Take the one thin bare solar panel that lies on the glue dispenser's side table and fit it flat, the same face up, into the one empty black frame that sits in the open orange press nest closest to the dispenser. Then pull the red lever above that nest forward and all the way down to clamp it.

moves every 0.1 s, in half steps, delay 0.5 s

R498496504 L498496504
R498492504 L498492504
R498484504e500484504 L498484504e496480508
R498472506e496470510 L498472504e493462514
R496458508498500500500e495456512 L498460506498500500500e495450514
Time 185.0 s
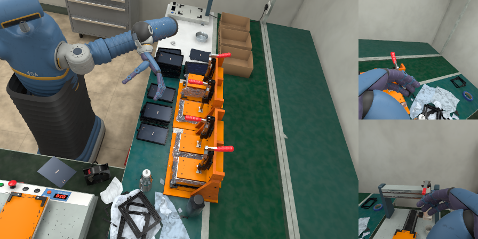C554 R332675378572566480474498403116t515473639i523611642m506611642r489611637e205719426 L489691422462553424408480533116t515527639i523389642m506389642r489389637e518719574

R496452506e497452512 L498452506e498446510
R498444504e502446510 L498444504e500442504
R498452502e502454508 L498452502e502448502
R500454502e502454508 L498452502e502450502
R498460502e500458508 L498458502e502452504
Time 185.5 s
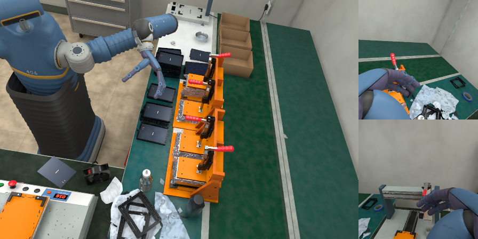C554 R332670379572567479474498403116t515473639i523611642m506611642r489611637e205716427 L489687423462553424408481533116t515527639i523389642m506389642r489389637e517715575

R496456502e500456508 L498454504e502450504
R496454502e500454508 L498452504e502448502
R498452504e500452506 L498452502e502448502
R498456502e500454506 L496454502e502448502
R498452500e502452506 L496450502e502446500
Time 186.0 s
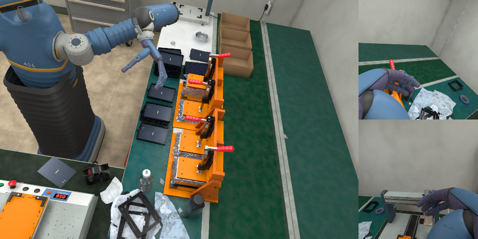C554 R332658379572567479474497403116t515473639i523611642m506611642r489611637e204702430 L489674423462553424408481533116t515527639i523389642m506389642r489389637e517700577

R498452502e500452506 L498450502e500446502
R496454502e500454504 L498452502e500450502
R496456502e500456504 L498454502e500452502
R496456502e502458502 L498456502e500452500
R498456502e502456502 L498454502e500450502
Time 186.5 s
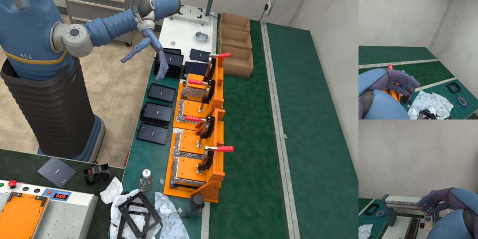C554 R332646379572567479474497403116t515473639i523611642m506611642r489611637e204689432 L489663423462553424408481533116t515527639i523389642m506389642r489389637e517687578

R498456502e500456502 L498454502e500448502
R496456502e500454502 L498454502e498446504
R496460502e498458502 L496460502e496448506
R496468502e498464502 L496468502e496454506
R498480502e500478500 L496478504e496468506
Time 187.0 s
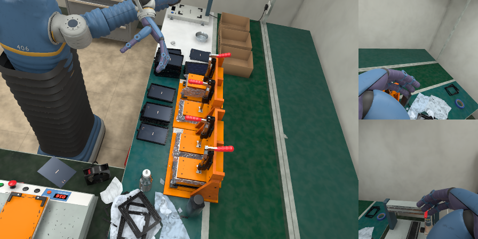C554 R332634378572567479474497403116t515473639i523611642m506611642r489611637e204677434 L489651423462553424408481533116t515527639i523389642m506389642r489389637e517673578

Re502492498 L498488504502500500500
hold
hold
hold
hold
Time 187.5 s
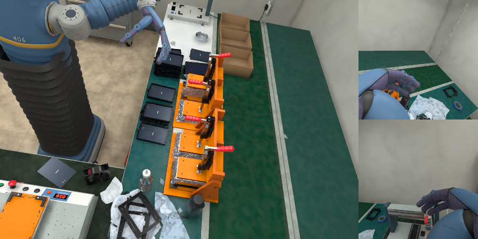C554 R331625378572567479474497403116t515473639i523611642m506611642r489611637e203666435 L489641422462553424408481533116t515527639i523389642m506389642r489389637e516659580

L490502500
L482514493
L469534483500502500500
L457552472500504500500
L447566468502506496500
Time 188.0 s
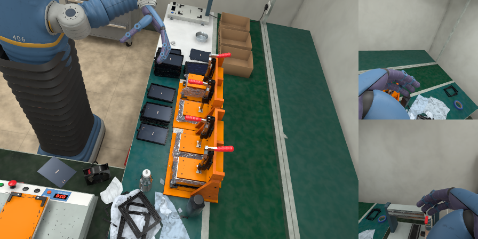C554 R332625378572567479474497403116t515473639i523611642m506611642r489611637e203665435 L489641422462553425408480533116t515527639i523389642m506389642r489389637e516657580

L443574467504508494500
L442576465506514492500
L444578465508518490500
L446580461509520488500
L448580458509522486500
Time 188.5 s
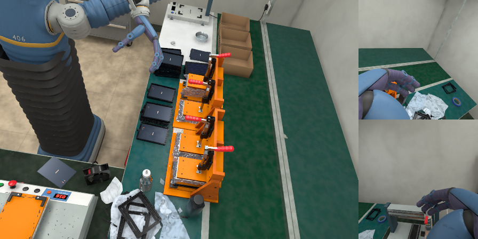C554 R332625378572567479474497403116t515473639i523611642m506611642r489611637e203665435 L482651417460554426408480535116t515527639i523389642m506389642r489388637e517657577

L450582454509522486500
L452584454509524484500
L452584454509524484500
L448582456507524484500
L444584459507526484500
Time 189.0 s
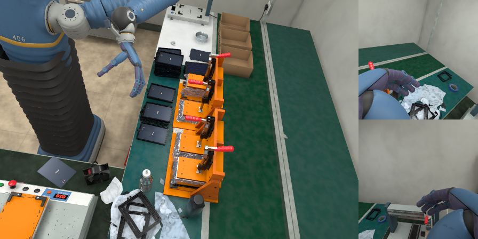C554 R332625378572567479474497403116t515473639i523611642m506611642r489611637e203665435 L468673407455562436413486547116t515527639i523389642m506389642r489388637e523656564

L442584465507526484500
L441584469507526484500
L439584473505528484500
L437582479505528484500
L437582485505528484500
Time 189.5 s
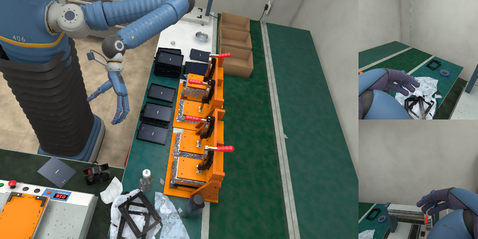C554 R332625378572567479474497403116t515473639i523611642m506611642r489611637e203664435 L454697396452573451424493564116t515527639i523389642m506389642r489388637e529660542

L436582491503528484500
L434584495503530482500
L434586501503532482500
L436586505503532484500
L437586511501532484500
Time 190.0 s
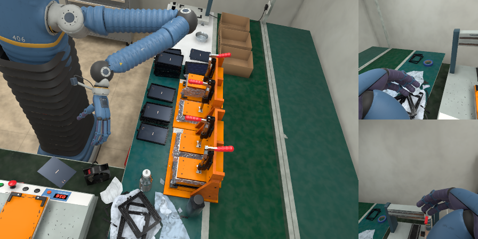C554 R332625378572567479474497403116t515473639i523611642m506611642r489611637e203664435 L439721389454582468442499582116t515527639i523389642m506389642r489388637e533671518

L437586515501534482500
L437588523501536482500
L441586527499536484500
L443588529497538484500
L447588528497540482500e484556461
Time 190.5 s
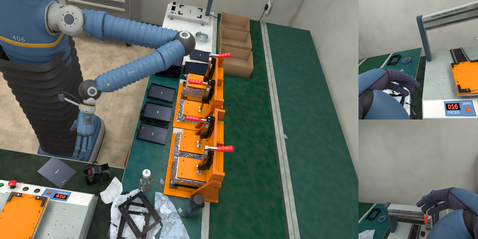C554 R332625378572567479474497403116t515473639i523611642m506611642r489611637e203664435 L422746389460590482468504595116t515527639i523389642m506389642r489388637e533687499

L451588524497542482500
L455588518495542484500
L459594516493544484500
L465594510491544482500
L472586509489542479500
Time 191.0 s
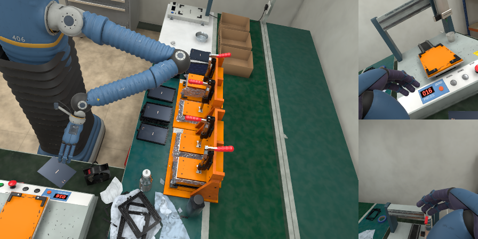C554 R332625378572567479474497403116t515473639i523611642m506611642r489611637e203664435 L407771396471595493503508600116t515527639i523389642m506389642r489388637e530705486

L482576505489536481500
L490556504491524486500
L494532502492514492500
L498512502496506496500
L500500502498502498500
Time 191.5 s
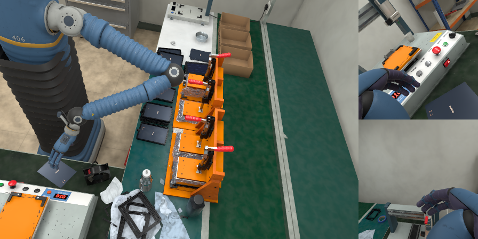C554 R332625378572567479474497403116t515473639i523611642m506611642r489611637e203664435 L398796399486599496543510590116t515527639i523389642m506389642r489388637e524720478

L498496502
hold
hold
hold
L498494502
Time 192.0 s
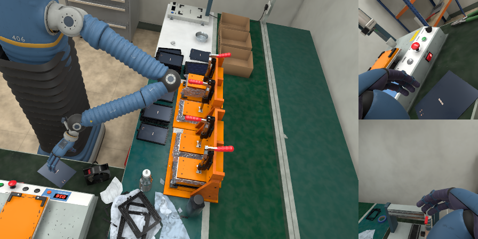C554 R332625378572567479474497403116t515473639i523611642m506611642r489611637e203664435 L396807400494599491558511581116t515527639i523389642m506389642r489388637e521727475

L498492504
hold
hold
hold
L476506503504500496500
L450516504510498494500e466546452
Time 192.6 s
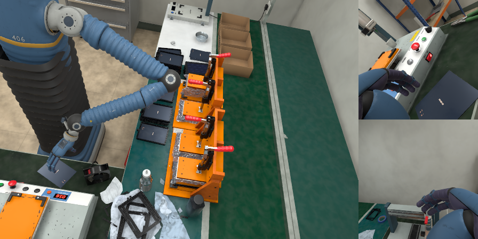C554 R332625378572567479474497403116t515473639i523611642m506611642r489611637e203664435 L396807399494599491558511581116t515527639i523389642m506389642r489388637e521727475

L428524505514498491500e449564434
R496498502 L420528506515496489500e435574429
R496496504 L426532503512498491500
L444536497508498492500
L466536492
L484534491
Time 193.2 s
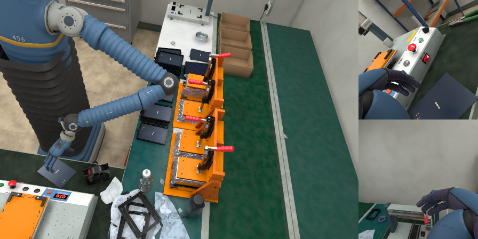C554 R332625378572567479474497403116t515473639i523611642m506611642r489611637e203664435 L392809400496600494558507581116t515527639i523389642m506389642r489388637e518731471

R500496504 L494526496500500500500
L498518502
L506508510500508500500
L511502517500516500500
L517498523500528500500
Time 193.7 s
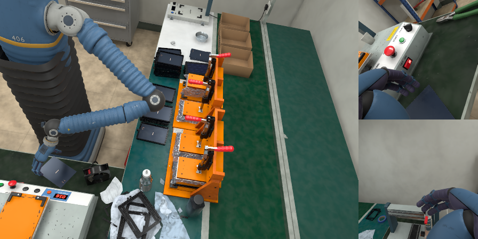C554 R331625378572566479474498403116t515473639i523611642m506611642r489611637e203664435 L376819400503600504556495583116t515527639i523389642m506389642r489388637e503747458

L521498529500536500500
L525496533500538500500
L524496537502536500500
L526498537502534500500i500502500
L527498533502532500500e522458507
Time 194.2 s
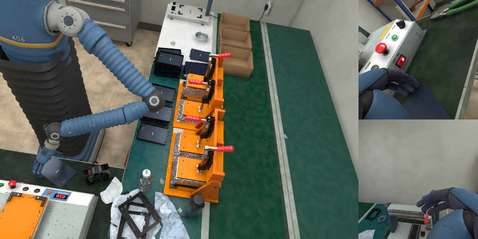C554 R332625378572567479474497403116t515473639i523611642m506611642r489611637e203664435 L377823401504600504561495579116t515527639i523388642m506388642r489388637e504748459

L521498527502526500500i500502501e516466503
L513498519502516500500e508478500
L508496510502508498500e504492500
L502492504m501502501e500496496
L498486500i501502500m500502500
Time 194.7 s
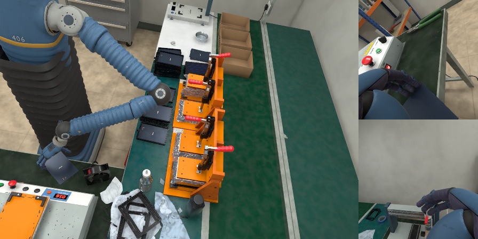C554 R332625378572567479474497403116t515473639i523611642m506611642r489611637e203664435 L383823409504600502583495555116t515527639i523388642m506388642r489388637e511737462

L496480498500500500500
L496484500i500499500
Lm500499500
hold
hold
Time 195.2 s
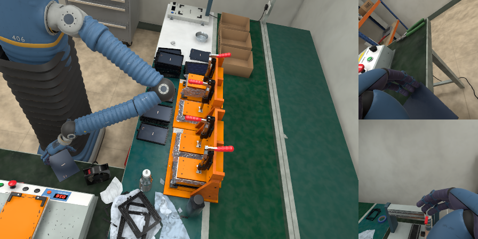C554 R332625378572567479474497403116t515473639i523611642m506611642r489611637e203664435 L387823413505600502590495543116t515527639i523389643m506388642r489388637e514731464

L500484504496502498500t500497501i500504500m500504500r500503500
L500472508492508494500t500494503i500507500m500508500r500507500
L499460520483520481500t500491502i500509499m500510500r500510500
L501454530471534471500t500490501i500510499m500510500r500510500
L500458538466542464500t500491503i500510500m500510500r500510500
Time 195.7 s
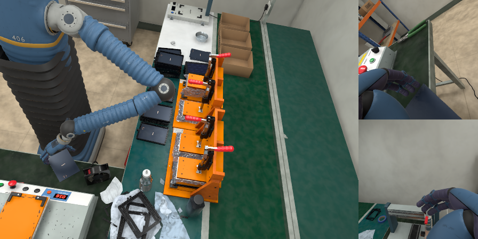C554 R332625378572567479474497403116t515473639i523611642m506611642r489611637e203664435 L387820412505600502590495543116t515527639i523389643m506389642r489388637e514731463

L498470538464546460500t500492501i500510500m500511500r500510500
L493480524466546456500t500489500i500510500m500511500r500511500
L490484508468546454500t500488500i500510500m500510500r500511500
L482486493472548453500t500495499i500510500m500510500r500510500e453522436
L477488487476548451500t500497500i500511500m500510500r500510500
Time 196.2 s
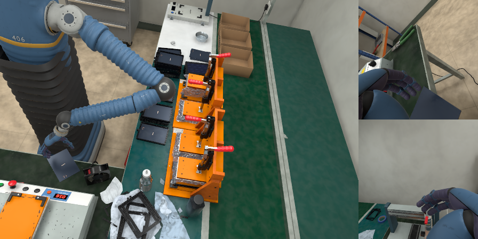C554 R332625378572567479474497403116t515473639i523611642m506611642r489611637e203664435 L388812416518597484595486527098t515515641i523402642m506402642r490401637e515729463

L470492495478548451500i500511500m500511500r500510500
L468500509480548451500t500496498i500511500m500511500r500511500
L473516531482546449500t500494499i500510500m500511500r500511500
L482534553486544449500t500494500i500510500m500505500r500510500
L497548574488542449500t500492501i500505500m500505500r500505500e442546465
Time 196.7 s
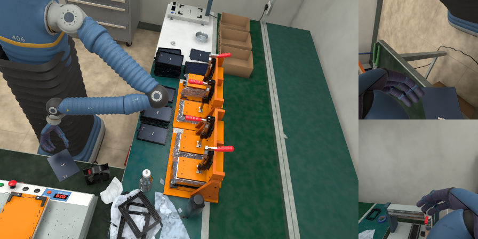C554 R332625378572567479474497403116t515473639i523611642m506611642r489611637e203664435 L387807416537575445588452495068t515502643i523419642m506419642r490418637e507733453

L508556580492542450500t500491501i500504500m500504500r500503500
L507562562494540452500t500490501
L500560536496536456500t500490501i500501500
L498546504499524468500t500498500
L499530478501512482500t500493501i499505499m500502499
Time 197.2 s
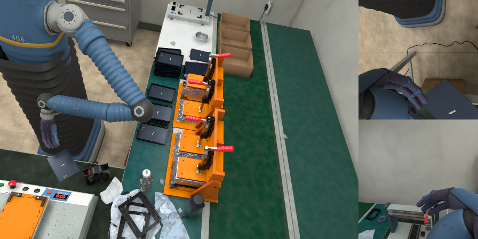C554 R331625378572567479474497403116t515473639i523611642m506611642r489611637e203664435 L381810422534546418551417475046t515496643i523436642m506434642r490435637e491743438

L502518466500504492500t500499500i500500501m501500500
L504512466t500496500i500499500m500499500
L505506468t500498500i500500499m500501500
L503500470t500486500i499507497m500504498
L505496472t499499499i500499500m500499500
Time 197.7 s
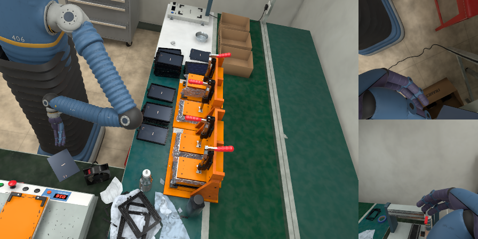C554 R331625378572567479474497403116t515473639i523611642m506611642r489611637e203664435 L381824430521531407509405470032t515485644i523438642m506438642r490437637e478752433

L505496472m500498501e506480492
L505498478t500505500i501495502
L503498486
hold
hold
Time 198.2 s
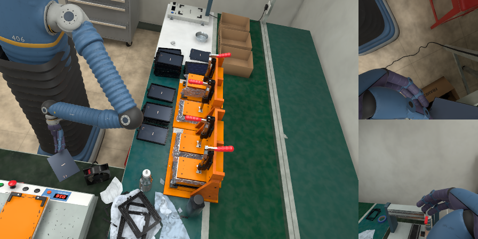C554 R332625378572566479474497403116t515473639i523611642m506611642r489611637e203664435 L382827421521531407506405470017t515474645i522443640m506441641r490437637e478749431

hold
L498496500t500497500i500504500m500504500r500503500
L496496498t500496500i500506500m500505500r500505500
Lt500496500i500506500m500505500r500505500
Lt500496500i500506500m500505500r500505500
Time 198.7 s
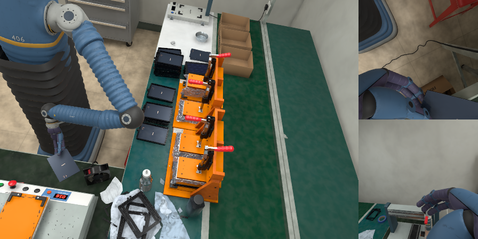C554 R332625378572566479474497403116t515473639i523611642m506611642r489611637e203664435 L383827417521531407506405470026t515479645i523438642m506438642r490437637e480746430

Lt500496500i500506500m500505500r500505500
Li500506500m500505500r500505500
Lt500497500i500506500m500505500r500505500
Lt500497499i500506499m500505499r500505500
Lt500497499m500505499r500505500
Lt500501500i499502499m500501500r500506500
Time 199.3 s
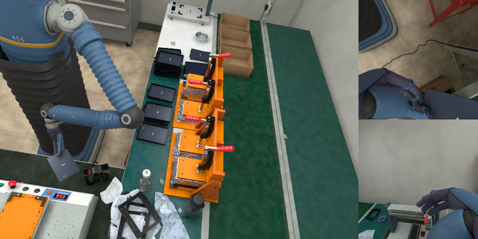C554 R331625378572566479474497403116t515473639i523611642m506611642r489611637e203664435 L383827416521531407506405470013t515474645i523446643m506445642r490444638e479746430

Lt500495500i498505498m500500499r500506500
Lt501488500i498508497m500502499
Lt501483499i498509496m500503498r500502499
L500496502r500503498
L500492502t501484499i497510496m500504499r500504498
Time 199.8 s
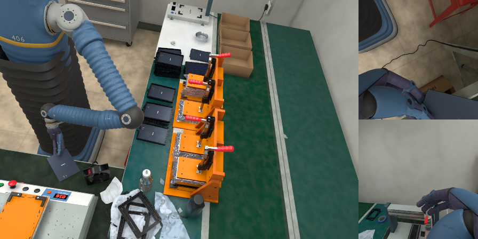C554 R332625378572566479474497403116t515473639i523611642m506611642r489611637e203664435 L383827416521531407506405470003t515470644i524452643m506453642r490452638e479746430

L500484502
L498468502
L498454502i498510495
L500456502
L500464502
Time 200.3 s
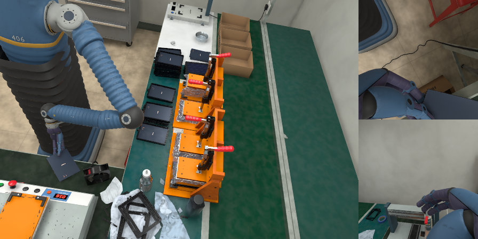C554 R332625378572566479474497403116t515473639i523611642m506611642r489611637e203664435 L383826416521531407506405470000t515469644i523454642m506453641r489454638e479746430

L500478500
hold
hold
hold
hold
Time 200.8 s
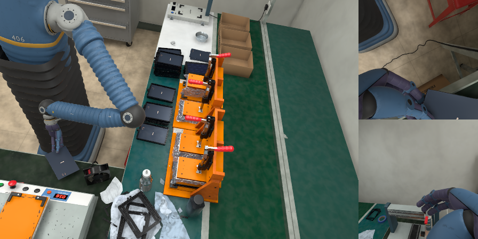C554 R332625378572566479474497403116t515473639i523611642m506611642r489611637e203664435 L383818417521531407506405470000t515468645i523453643m506454641r489456638e481743429

L502486504
L506474502500498500500
L510454494500496500500
L513436487500494500500e514464493
L513422475500494500500e516454491
L518420463500492498500e520450493
L528424455500488498500e528448501
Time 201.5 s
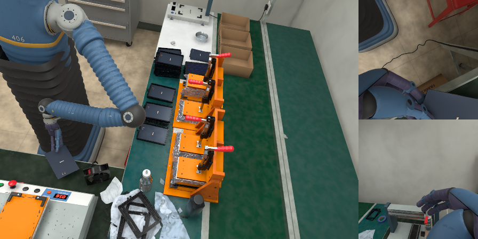C554 R332625378572567479474497403116t515473639i523611642m506611642r489611637e203664435 L383816417521531407507405470000t515468645i523453643m506454641r489456638e482742429

L540434454500484500500e534448512
L560444457500480500500
L576450463500478498500
L583454472500478498500
L587460480500478498500
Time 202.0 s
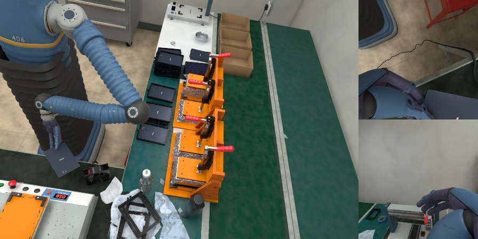C554 R332625378572567479474497403116t515473639i523611642m506611642r489611637e203664435 L387800411526532409508405469000t515468645i523453643m506454641r489456638e487732428

L591472490500480498500
L592486500500480498500
L590498512500482498500e553470566
L587508522500484498500
L589514530500482498500
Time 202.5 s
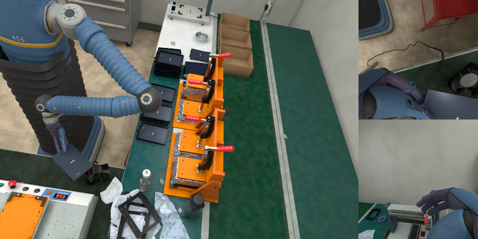C554 R332625378572566479474497403116t515473639i523611642m506611642r489611637e203664435 L404786400541532415513405470000t515468645i523453643m506454641r489456638e500719436

R496496504 L590518538502482498500
L588520544502482498500
L586520546500482500500
L582522548500482500500
L580524544502484498500
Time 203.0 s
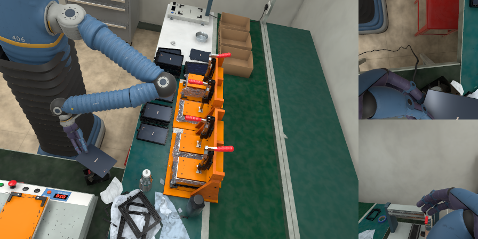C554 R332625378572567479474497403116t515473639i523611642m506611642r489611637e203664435 L430784401556532423517405472000t515468645i523453643m506454641r489456638e515710454

L577528534502486498500
L573532521500488500500
L572536505500490500500
L570536491
L569536481502496500500
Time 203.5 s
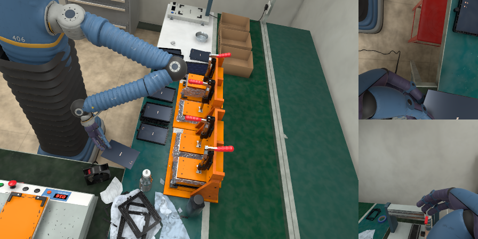C554 R332625378572567479474497403116t515473639i523611642m506611642r489611637e203664435 L454790412568533434521406474000t515468645i523453643m506454641r489456638e526705476

L567536479502494500500
L559532479
L551526484500498500500
L537516490500498500500
L522508495
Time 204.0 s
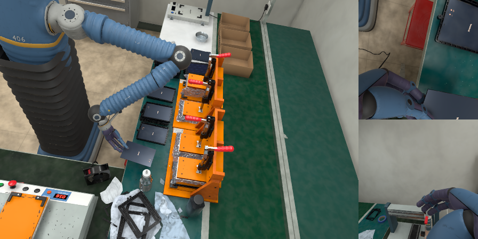C554 R332625378572567479474497403116t515473639i523611642m506611642r489611637e203664435 L475800415574533441523406476000t515468645i523453643m506454641r489456638e531700490

L508502498i498510496m499504498
L502498500
hold
hold
L514496497498498498500
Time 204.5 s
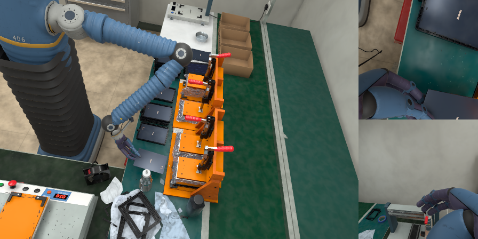C554 R332625378572567479474497403116t515473639i523611642m506611642r489611637e203664435 L490808410576534444524406475000t515468645i523453643m506454641r489456638e532699493

L530498491
L547500486500498500500
L555500482500498500500
L559500483
L559502483498498500500
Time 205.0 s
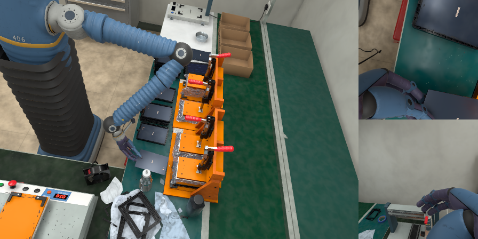C554 R332625378572567479474497403116t515473639i523611642m506611642r489611637e203664435 L491809410576534444524406475000t515468645i524454643m506455641r489456638e532699493

L557502483
L553500482500498500500
L549500482498496500500
L547502480498494500500
L545502480498494500500
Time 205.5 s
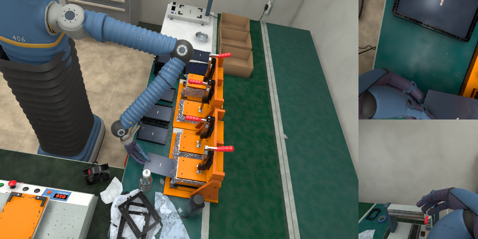C554 R332625378572567479474497403116t515473639i523611642m506611642r489611637e203664435 L504810405577533446524406476000t515468645i524454643m506455641r489456638e532697496

L543502480496496500500
L539504484496496500500
L533506485
L518508493
L506510500
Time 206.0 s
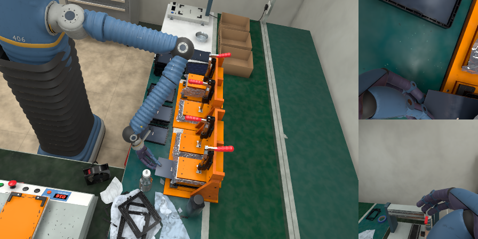C554 R332625378572567479474497403116t515473639i523611642m506611642r489611637e202664435 L518812400579533448525406478000t515468645i524454643m506455641r489456638e533696498

L500506504500500502500
L500502506502500502500t500484498i496510495m500503498
L500500506508500500500
L500500504514500501500
L500500500512500503500
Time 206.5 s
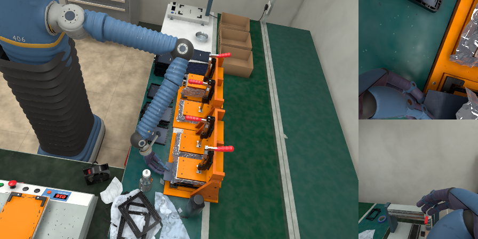C554 R332625378572567479474497403116t515473639i523611642m506611642r489611637e202664435 L528814395580532450526405481000t515468645i524454643m506455641r489456638e533696497

L500498498506500504500
hold
L498496502
hold
hold
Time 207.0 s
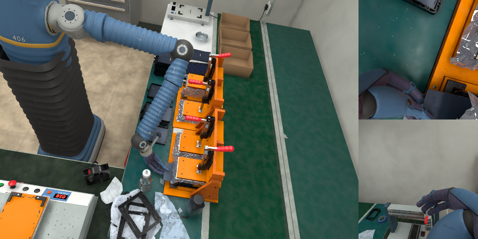C554 R332625378572567479474497403116t515473639i523611642m506611642r489611637e202665435 L528817396580536451527407475000t514468644i522453643m506455641r489456638e532697496

L498494502502500502500t500488499i499508496m500502499
L498492502504500506500t500496500i500503499m500501500r500501500
L500490502504500508500t500500501i500499500m500499500r500499500
L500490502504500506500t500501500
L500490502504500506500i499499500m500499500r500499500
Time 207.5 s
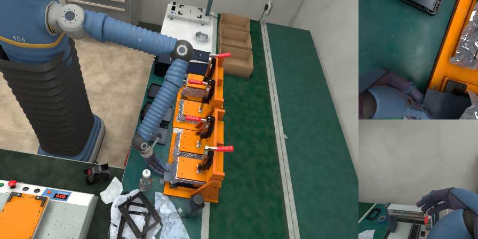C554 R332625378572567479474497403116t515473639i523611642m506611642r489611637e202664435 L528817396579538452528408473000t514469644i522453643m506455641r489456638e532697496

L500490500504500506500t500501500i499499500m500499500r500498500
Lt500502501i499497500m500497500r500496500
L498494502502500502500t500507500i500492499m500491500r500492500
L496496504t500510500i500487499m500487501r500491499
L492494506500500502500i501490499m500489501r501491499
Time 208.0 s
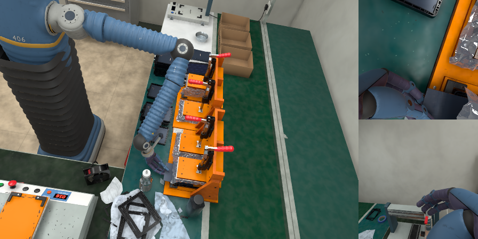C554 R332625378572567479474497403116t515473639i523611642m506611642r489611637e202664435 L528817396577544454533410470003t515471645i523452643m506453641r489455638e533696497

L481494511502500506500t500503500r500490500
L471492517506500508500i501499500
L467490517505498512500t500498500
L472488509505494516500r500499500
L482484493507486520500
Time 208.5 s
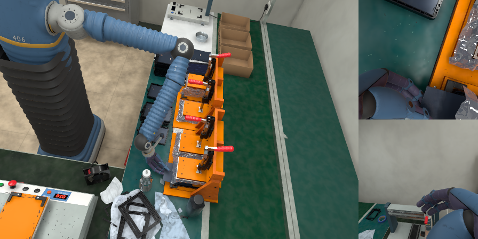C554 R332625378572567479474497403116t515473639i523611642m506611642r489611637e202665435 L528816396576547455536412468023t515479645i522440643m506442642r489446637e533696497

L491482480507480524500
L495482472505476528500
L495482472505474528500
L495482476505478524500
L495484482505484518500
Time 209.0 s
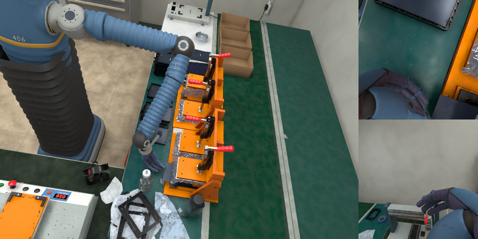C554 R331625378572567479474497403116t515473639i523611642m506611642r489611637e202665435 L521815399571557459546418466026t515479645i523438642m506438642r489437637e533694499

L498490492502492510500
hold
L500496502500500500500
hold
Li500502500m500502500r500502500
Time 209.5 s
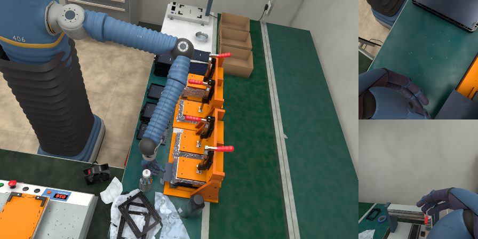C554 R332625378572567479474497403116t515473639i523611642m506611642r489611637e202664435 L519813393562575477570433474026t515479645i523438642m506438642r489437637e532695496

L504496502t500497500i500506500m500505500r500505500
L510498502m500505500
L514500503t500497500i500504500m500504500r500504500
L518500501t500497500
L522498499
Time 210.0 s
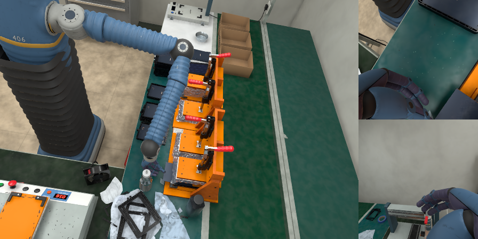C554 R332625378572567479474497403116t515473639i523611642m506611642r489611637e202664435 L519812392561577479572436475026t515479645i523438642m506438642r489437637e532695495

L526498499t500497500
L528498499i500503499m500501499
L528496499t500501500i500500499m500500499
L528496497i500500499
L528496497t500495500i499503499m500502500r500503500
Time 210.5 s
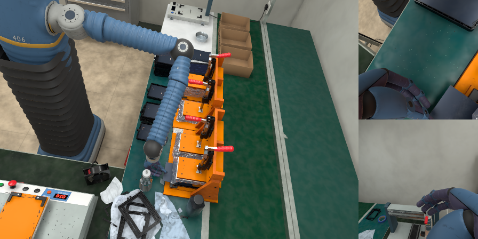C554 R332625378572567479474497403116t515473639i523611642m506611642r489611637e202664435 L523813392561577479572436475016t515475645i523444643m506444642r489443637e532695495

L530496499t501488499i499507498m500504499r500506500
L528496499t501484499i499508498r500499500
L526496499t500504500i501496502m500497501
L524496499i501494502
L520496501
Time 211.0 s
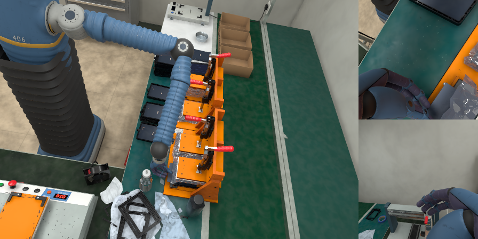C554 R332625378572567479474497403116t515473639i523611642m506611642r489611637e202664435 L531814391561577479572436475015t515474645i523444642m506445641r489444637e532695496

L516496501i500498500
L512496501
L510496500
L510496500
hold
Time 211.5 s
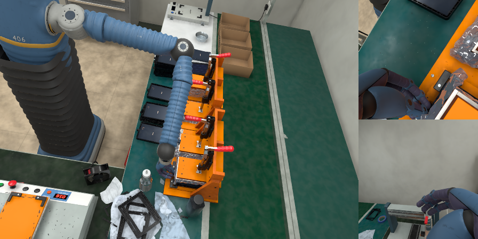C554 R332625378572567479474497403116t515473639i523611642m506611642r489611637e202665435 L538814390561577479572436475011t515471645i523445642m506444642r489443637e532695496

L498494502
L490494504
L470492505i500501500
L452488508
L440486509500500498500
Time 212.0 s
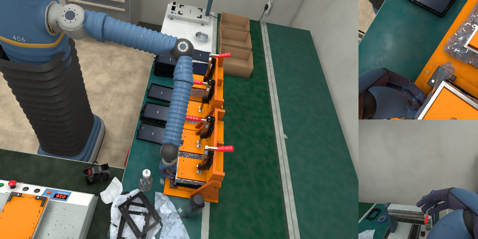C554 R332625378572567479474497403116t515473639i523611642m506611642r489611637e202665435 L542814390561577479572436475014t515473645i523444642m506444642r489443637e532695496

L437484513498502494500
L429482525493506484500
L422478536489510473500
L418476540487514469500
L422478540487514471500
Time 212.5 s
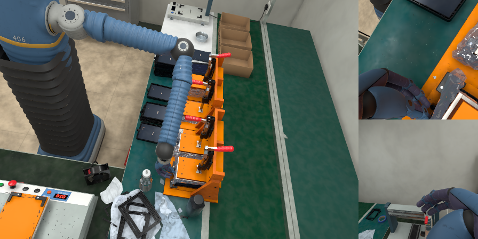C554 R332625378572567479474497403116t515473639i523611642m506611642r489611637e202665435 L535813391561576479572435475013t515473645i523444642m506444642r489443637e533695496

L432480535489512473500
L445484525493508480500
L467490515495504488500
hold
hold
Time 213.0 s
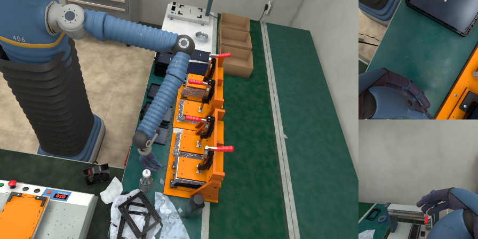C554 R331625378572567479474497403116t515473639i523611642m506611642r489611637e202665435 L516808398572561467556421475013t515473645i523444642m506444642r489443637e533693500

hold
L500482500498492502500t500503500i500497500m500498500r500498500
L504466498492484502500t500506500i500494500m500494500r500494500
L510444494484470503500t500510500i500491500m500491500r500491500
L516426493478458503500t500511499i500490500m500490500r500490500
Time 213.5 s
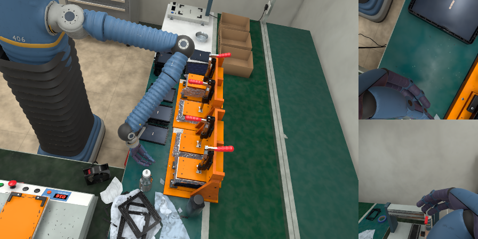C554 R332625378572567479474497403116t515473639i523611642m506611642r489611637e203664435 L507805402577550461544413478013t515473645i523444642m506444642r489443637e533693500

L519414489476452505500t500511499i500489500m500490500r500490500
Re504500496 L521410489474450505500t500511499i500489500m500489500r500490500e503494522
L521410489472448505500t500511499i500490500m500490500r500490500
L525404489468444507500
L524406491470448507500m500497500
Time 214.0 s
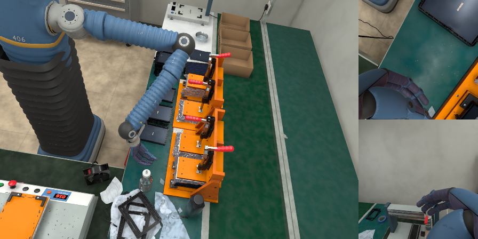C554 R332625378572567479474497403116t515473639i523611642m506611642r489611637e202664435 L509797401582549470549413492029t515481645i523436642m506436642r489435637e534692501

L522412491472452507500
L525412489470450507500
L531412489470450507500
L536416492470452509500
L545416490468454509500
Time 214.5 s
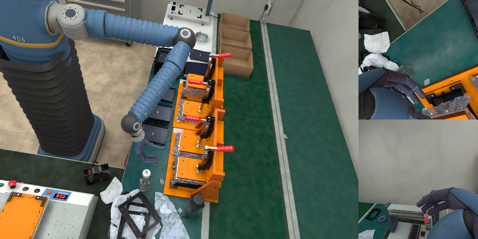C554 R332625378572567479474497403116t515473639i523611642m506611642r489611637e202664435 L516774399587550497547420536059t515495643i523421642m506422642r489421637e534689508

L548416492468454509500
L548416492467454511500
L548416492467454511500e501506516
L548414494467456511500
L548416496467456511500
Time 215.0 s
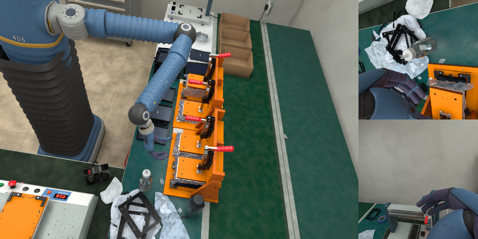C554 R332625378572567479474497403116t515473639i523611642m506611642r489611637e202664435 L524753397578559520528438574060t515496643i523421642m506421642r489421637e535686514

L548416496465456510500
L548416494463456510500
L550418496465458512500
L560434499465458512500
L570450497465458512500e502510510
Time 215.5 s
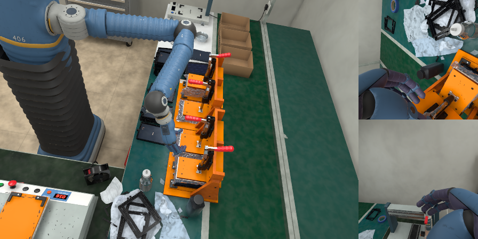C554 R332625378572567479474497403116t515473639i523611642m506611642r489611637e202665435 L536732395559575530496465594060t515496643i523421642m506421642r489421637e535686519

L586478498465460512500
L600500497463462512500
L608518499463462514500
L610520499463462514500
L606522499465464512500e500510506
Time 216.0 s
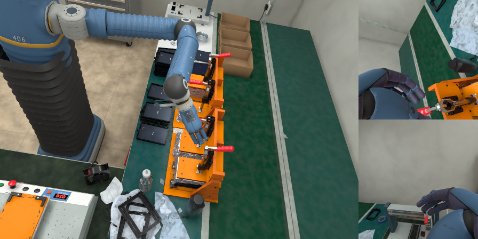C554 R332625378572567479474497403116t515473639i523611642m506611642r489611637e202665435 L550714393538590523461493592060t515496643i523421642m506421642r489421637e535686523

L594528498467468511500
L570542499476476507500
L544550500486486503500
L518554501
L504550504
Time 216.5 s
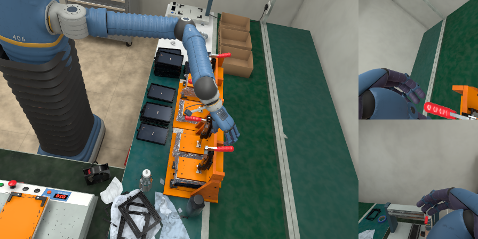C554 R332625378572567479474497403116t515473639i523611642m506611642r489611637e202664435 L577717390519598503430511571060t515496643i523421642m506421642r489421637e535687527

L496538504498500498500
L496522502
L496508502
hold
hold
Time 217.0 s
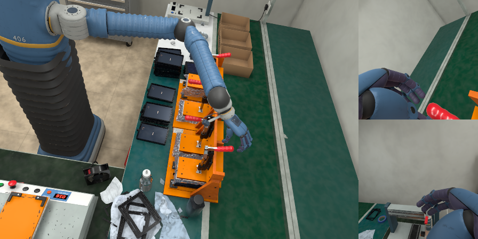C554 R332625378572567479474497403116t515473639i523611642m506611642r489611637e202665435 L590730389514599491420516557060t515496643i523421642m506421642r489421637e535688528

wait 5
L490496504
L482498505
L474496507
L470490507
L466478506500502500500e500506508
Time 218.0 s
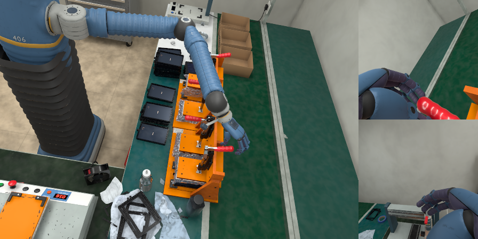C554 R332625378572567479474497403116t515473639i523611642m506611642r489611637e202665435 L590735389514598490420517557060t515496643i523421642m506421642r489421637e535688529

L462464506498504498500e500510508
L452454510496504496500i499505499
L441454511496506496500m501505499
L433458511496506496500i499507499
L429466513498506496500m501505499
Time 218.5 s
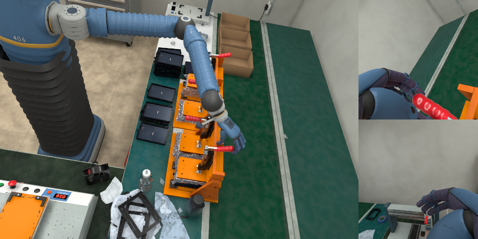C554 R332625378572567479474497403116t515473639i523611642m506611642r489611637e202665435 L585735389515598490420518557063t515496643i523417643m506419643r489421637e534688530

L425476513496508496500i499506500
L425486515496508496500
L425496517496506496500e497506520
L425504515496506496500m500499500
L427512513496506496500
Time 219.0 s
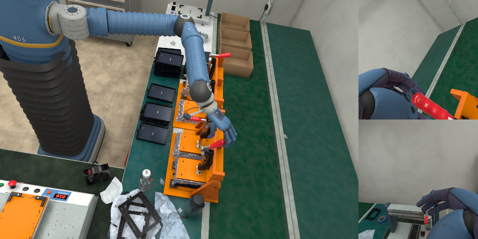C554 R331625378572566479474497403116t515473639i523611642m506611642r489611637e202665436 L572725391518597487423522560061t515496643i523420642m506420642r489421637e534689536

L431522515496506496500i500503499m499498500
L439532513496506498500
L446538510496506498500i501500500
L454544508496506498500i500498500e500508508
L464546508498506498500i500497500
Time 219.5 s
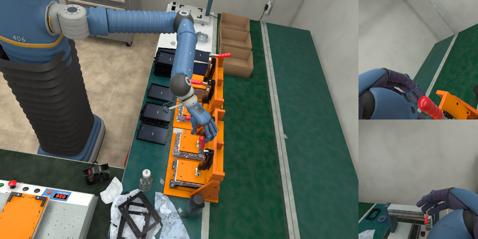C554 R332625378572567479474497403116t515473639i523611642m506611642r489611637e202664435 L553724394522596482428528563058t515496643i522423642m507423642r489421637e533689542

L474536507498504498500
L482528507498502498500
L488522505498502498500
L490522506m501501500
L492522504498502500500
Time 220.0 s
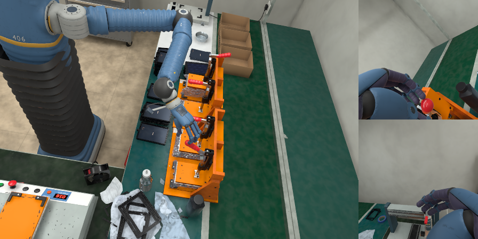C554 R331625378572567479474497403116t515473639i523611642m506611642r489611637e202664435 L538735397523595477432533566059t515496643i523423642m506421642r489421637e532689547

L492522504498504498500
L494522504
L496522504
L498522504498502500500m500502501
L498526504
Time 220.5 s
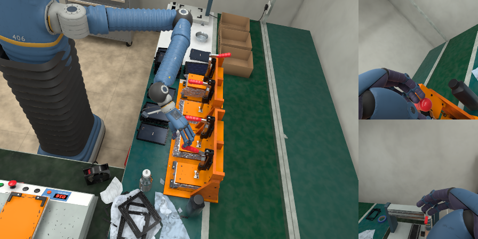C554 R332625378572567479474497403116t515473639i523611642m506611642r489611637e202664435 L535743397525594476434535567060t515496643i523422642m506420642r489421637e532689548

L498526502500502500500m500503502
L500524500m499505501
hold
Lm500505501
L498506504
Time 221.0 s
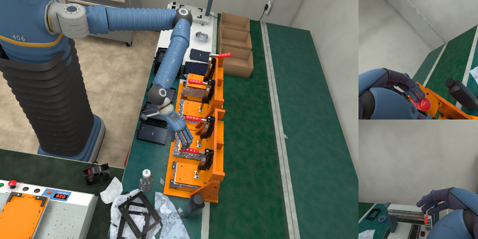C554 R331625378572566479474497403116t515473639i523611642m506611642r489611637e202664435 L534748398526593473436537568061t515496643i523422642m507419641r489421637e532689548

hold
Lt500502499i500498500m500503501r500498500
L498500502t500506499i500494500m500500501r500494500
L496490502t500509498i500491500m500495501r500491500e500504496
L492472502t500511498i500490500m500490501r500490500e500504500
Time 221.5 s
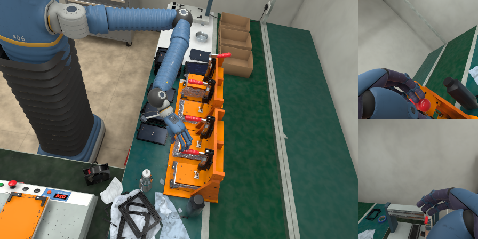C554 R332625378572567479474497403116t515473639i523611642m506611642r489611637e202664435 L534751397527592472437538568060t515496643i523422642m506420642r489421637e532689548

L484452503t500511501i500489500m500487500r500490500e500504504
L470438503t500512499i500489500m500488499r500490500
L458438504t500512499i500489500m500489499r500489500
L444442501t500512497i500490500m500490499r500489500
L436444501t500510497i500490500m500490500r500489500
L434448501t500508497i500492500m500491500r500491500e505508478
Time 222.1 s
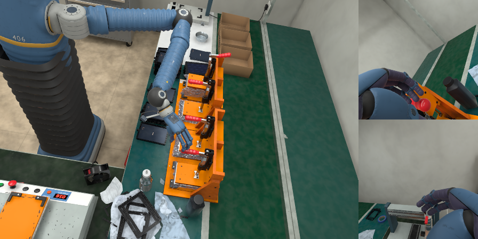C554 R332625378572567479474498403116t515473639i523611642m506611642r489611637e203665435 L534750398526593473437537568076t515504642i523412642m506414643r489411638e532689548

L438454501i500495500
L454464502
L470474501
L486484503
L492492504
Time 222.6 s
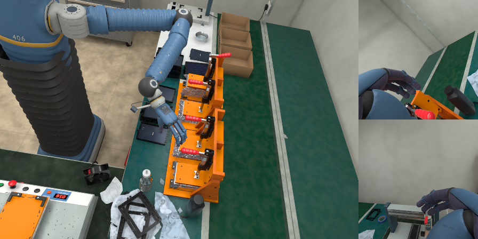C554 R331625378572566479474497403116t515473639i523611642m506611642r489611637e202664435 L522735398525593473437537568112t515522641i523394642m506395642r489393638e532689547

hold
hold
hold
hold
L500498502
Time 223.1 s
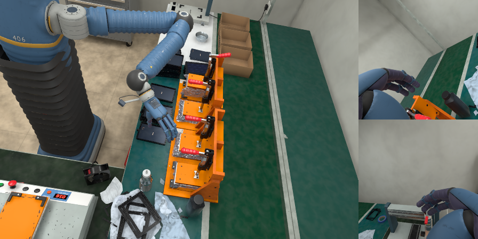C554 R332624378572567479474497403116t515473639i523611642m506611642r489611637e203664435 L512728398525593473437537568116t515527639i523389642m506389642r489388638e533690543

hold
hold
hold
hold
hold
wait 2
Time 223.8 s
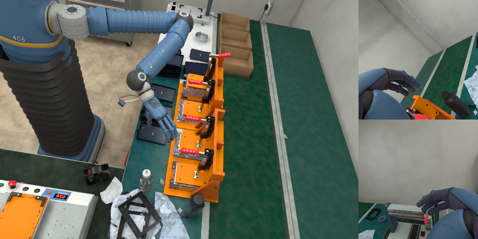C554 R332625378572567479474497403116t515473639i523611642m506611642r489611637e202664435 L512728398525593473437537568116t515527639i523389642m506389642r489388638e533690542

hold
hold
hold
hold
hold
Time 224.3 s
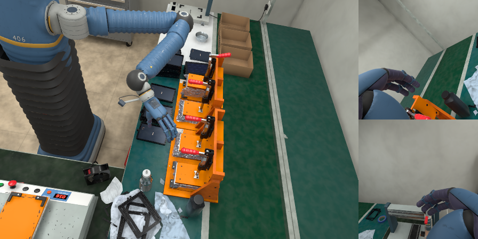C554 R332625378572567479474497403116t515473639i523611642m506611642r489611637e202664435 L512728398525593473437537568116t515527639i523389642m506389642r489388638e533690542

hold
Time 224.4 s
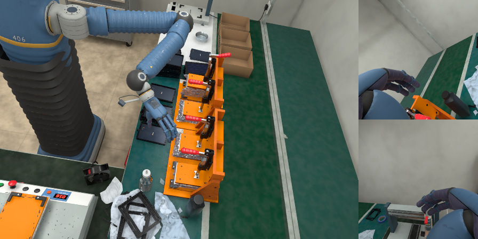C554 R332625378572567479474497403116t515473639i523611642m506611642r489611637e202664435 L512728398525593473437537568116t515527639i523389642m506389642r489388638e533690542

hold
hold
hold
hold
hold
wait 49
done
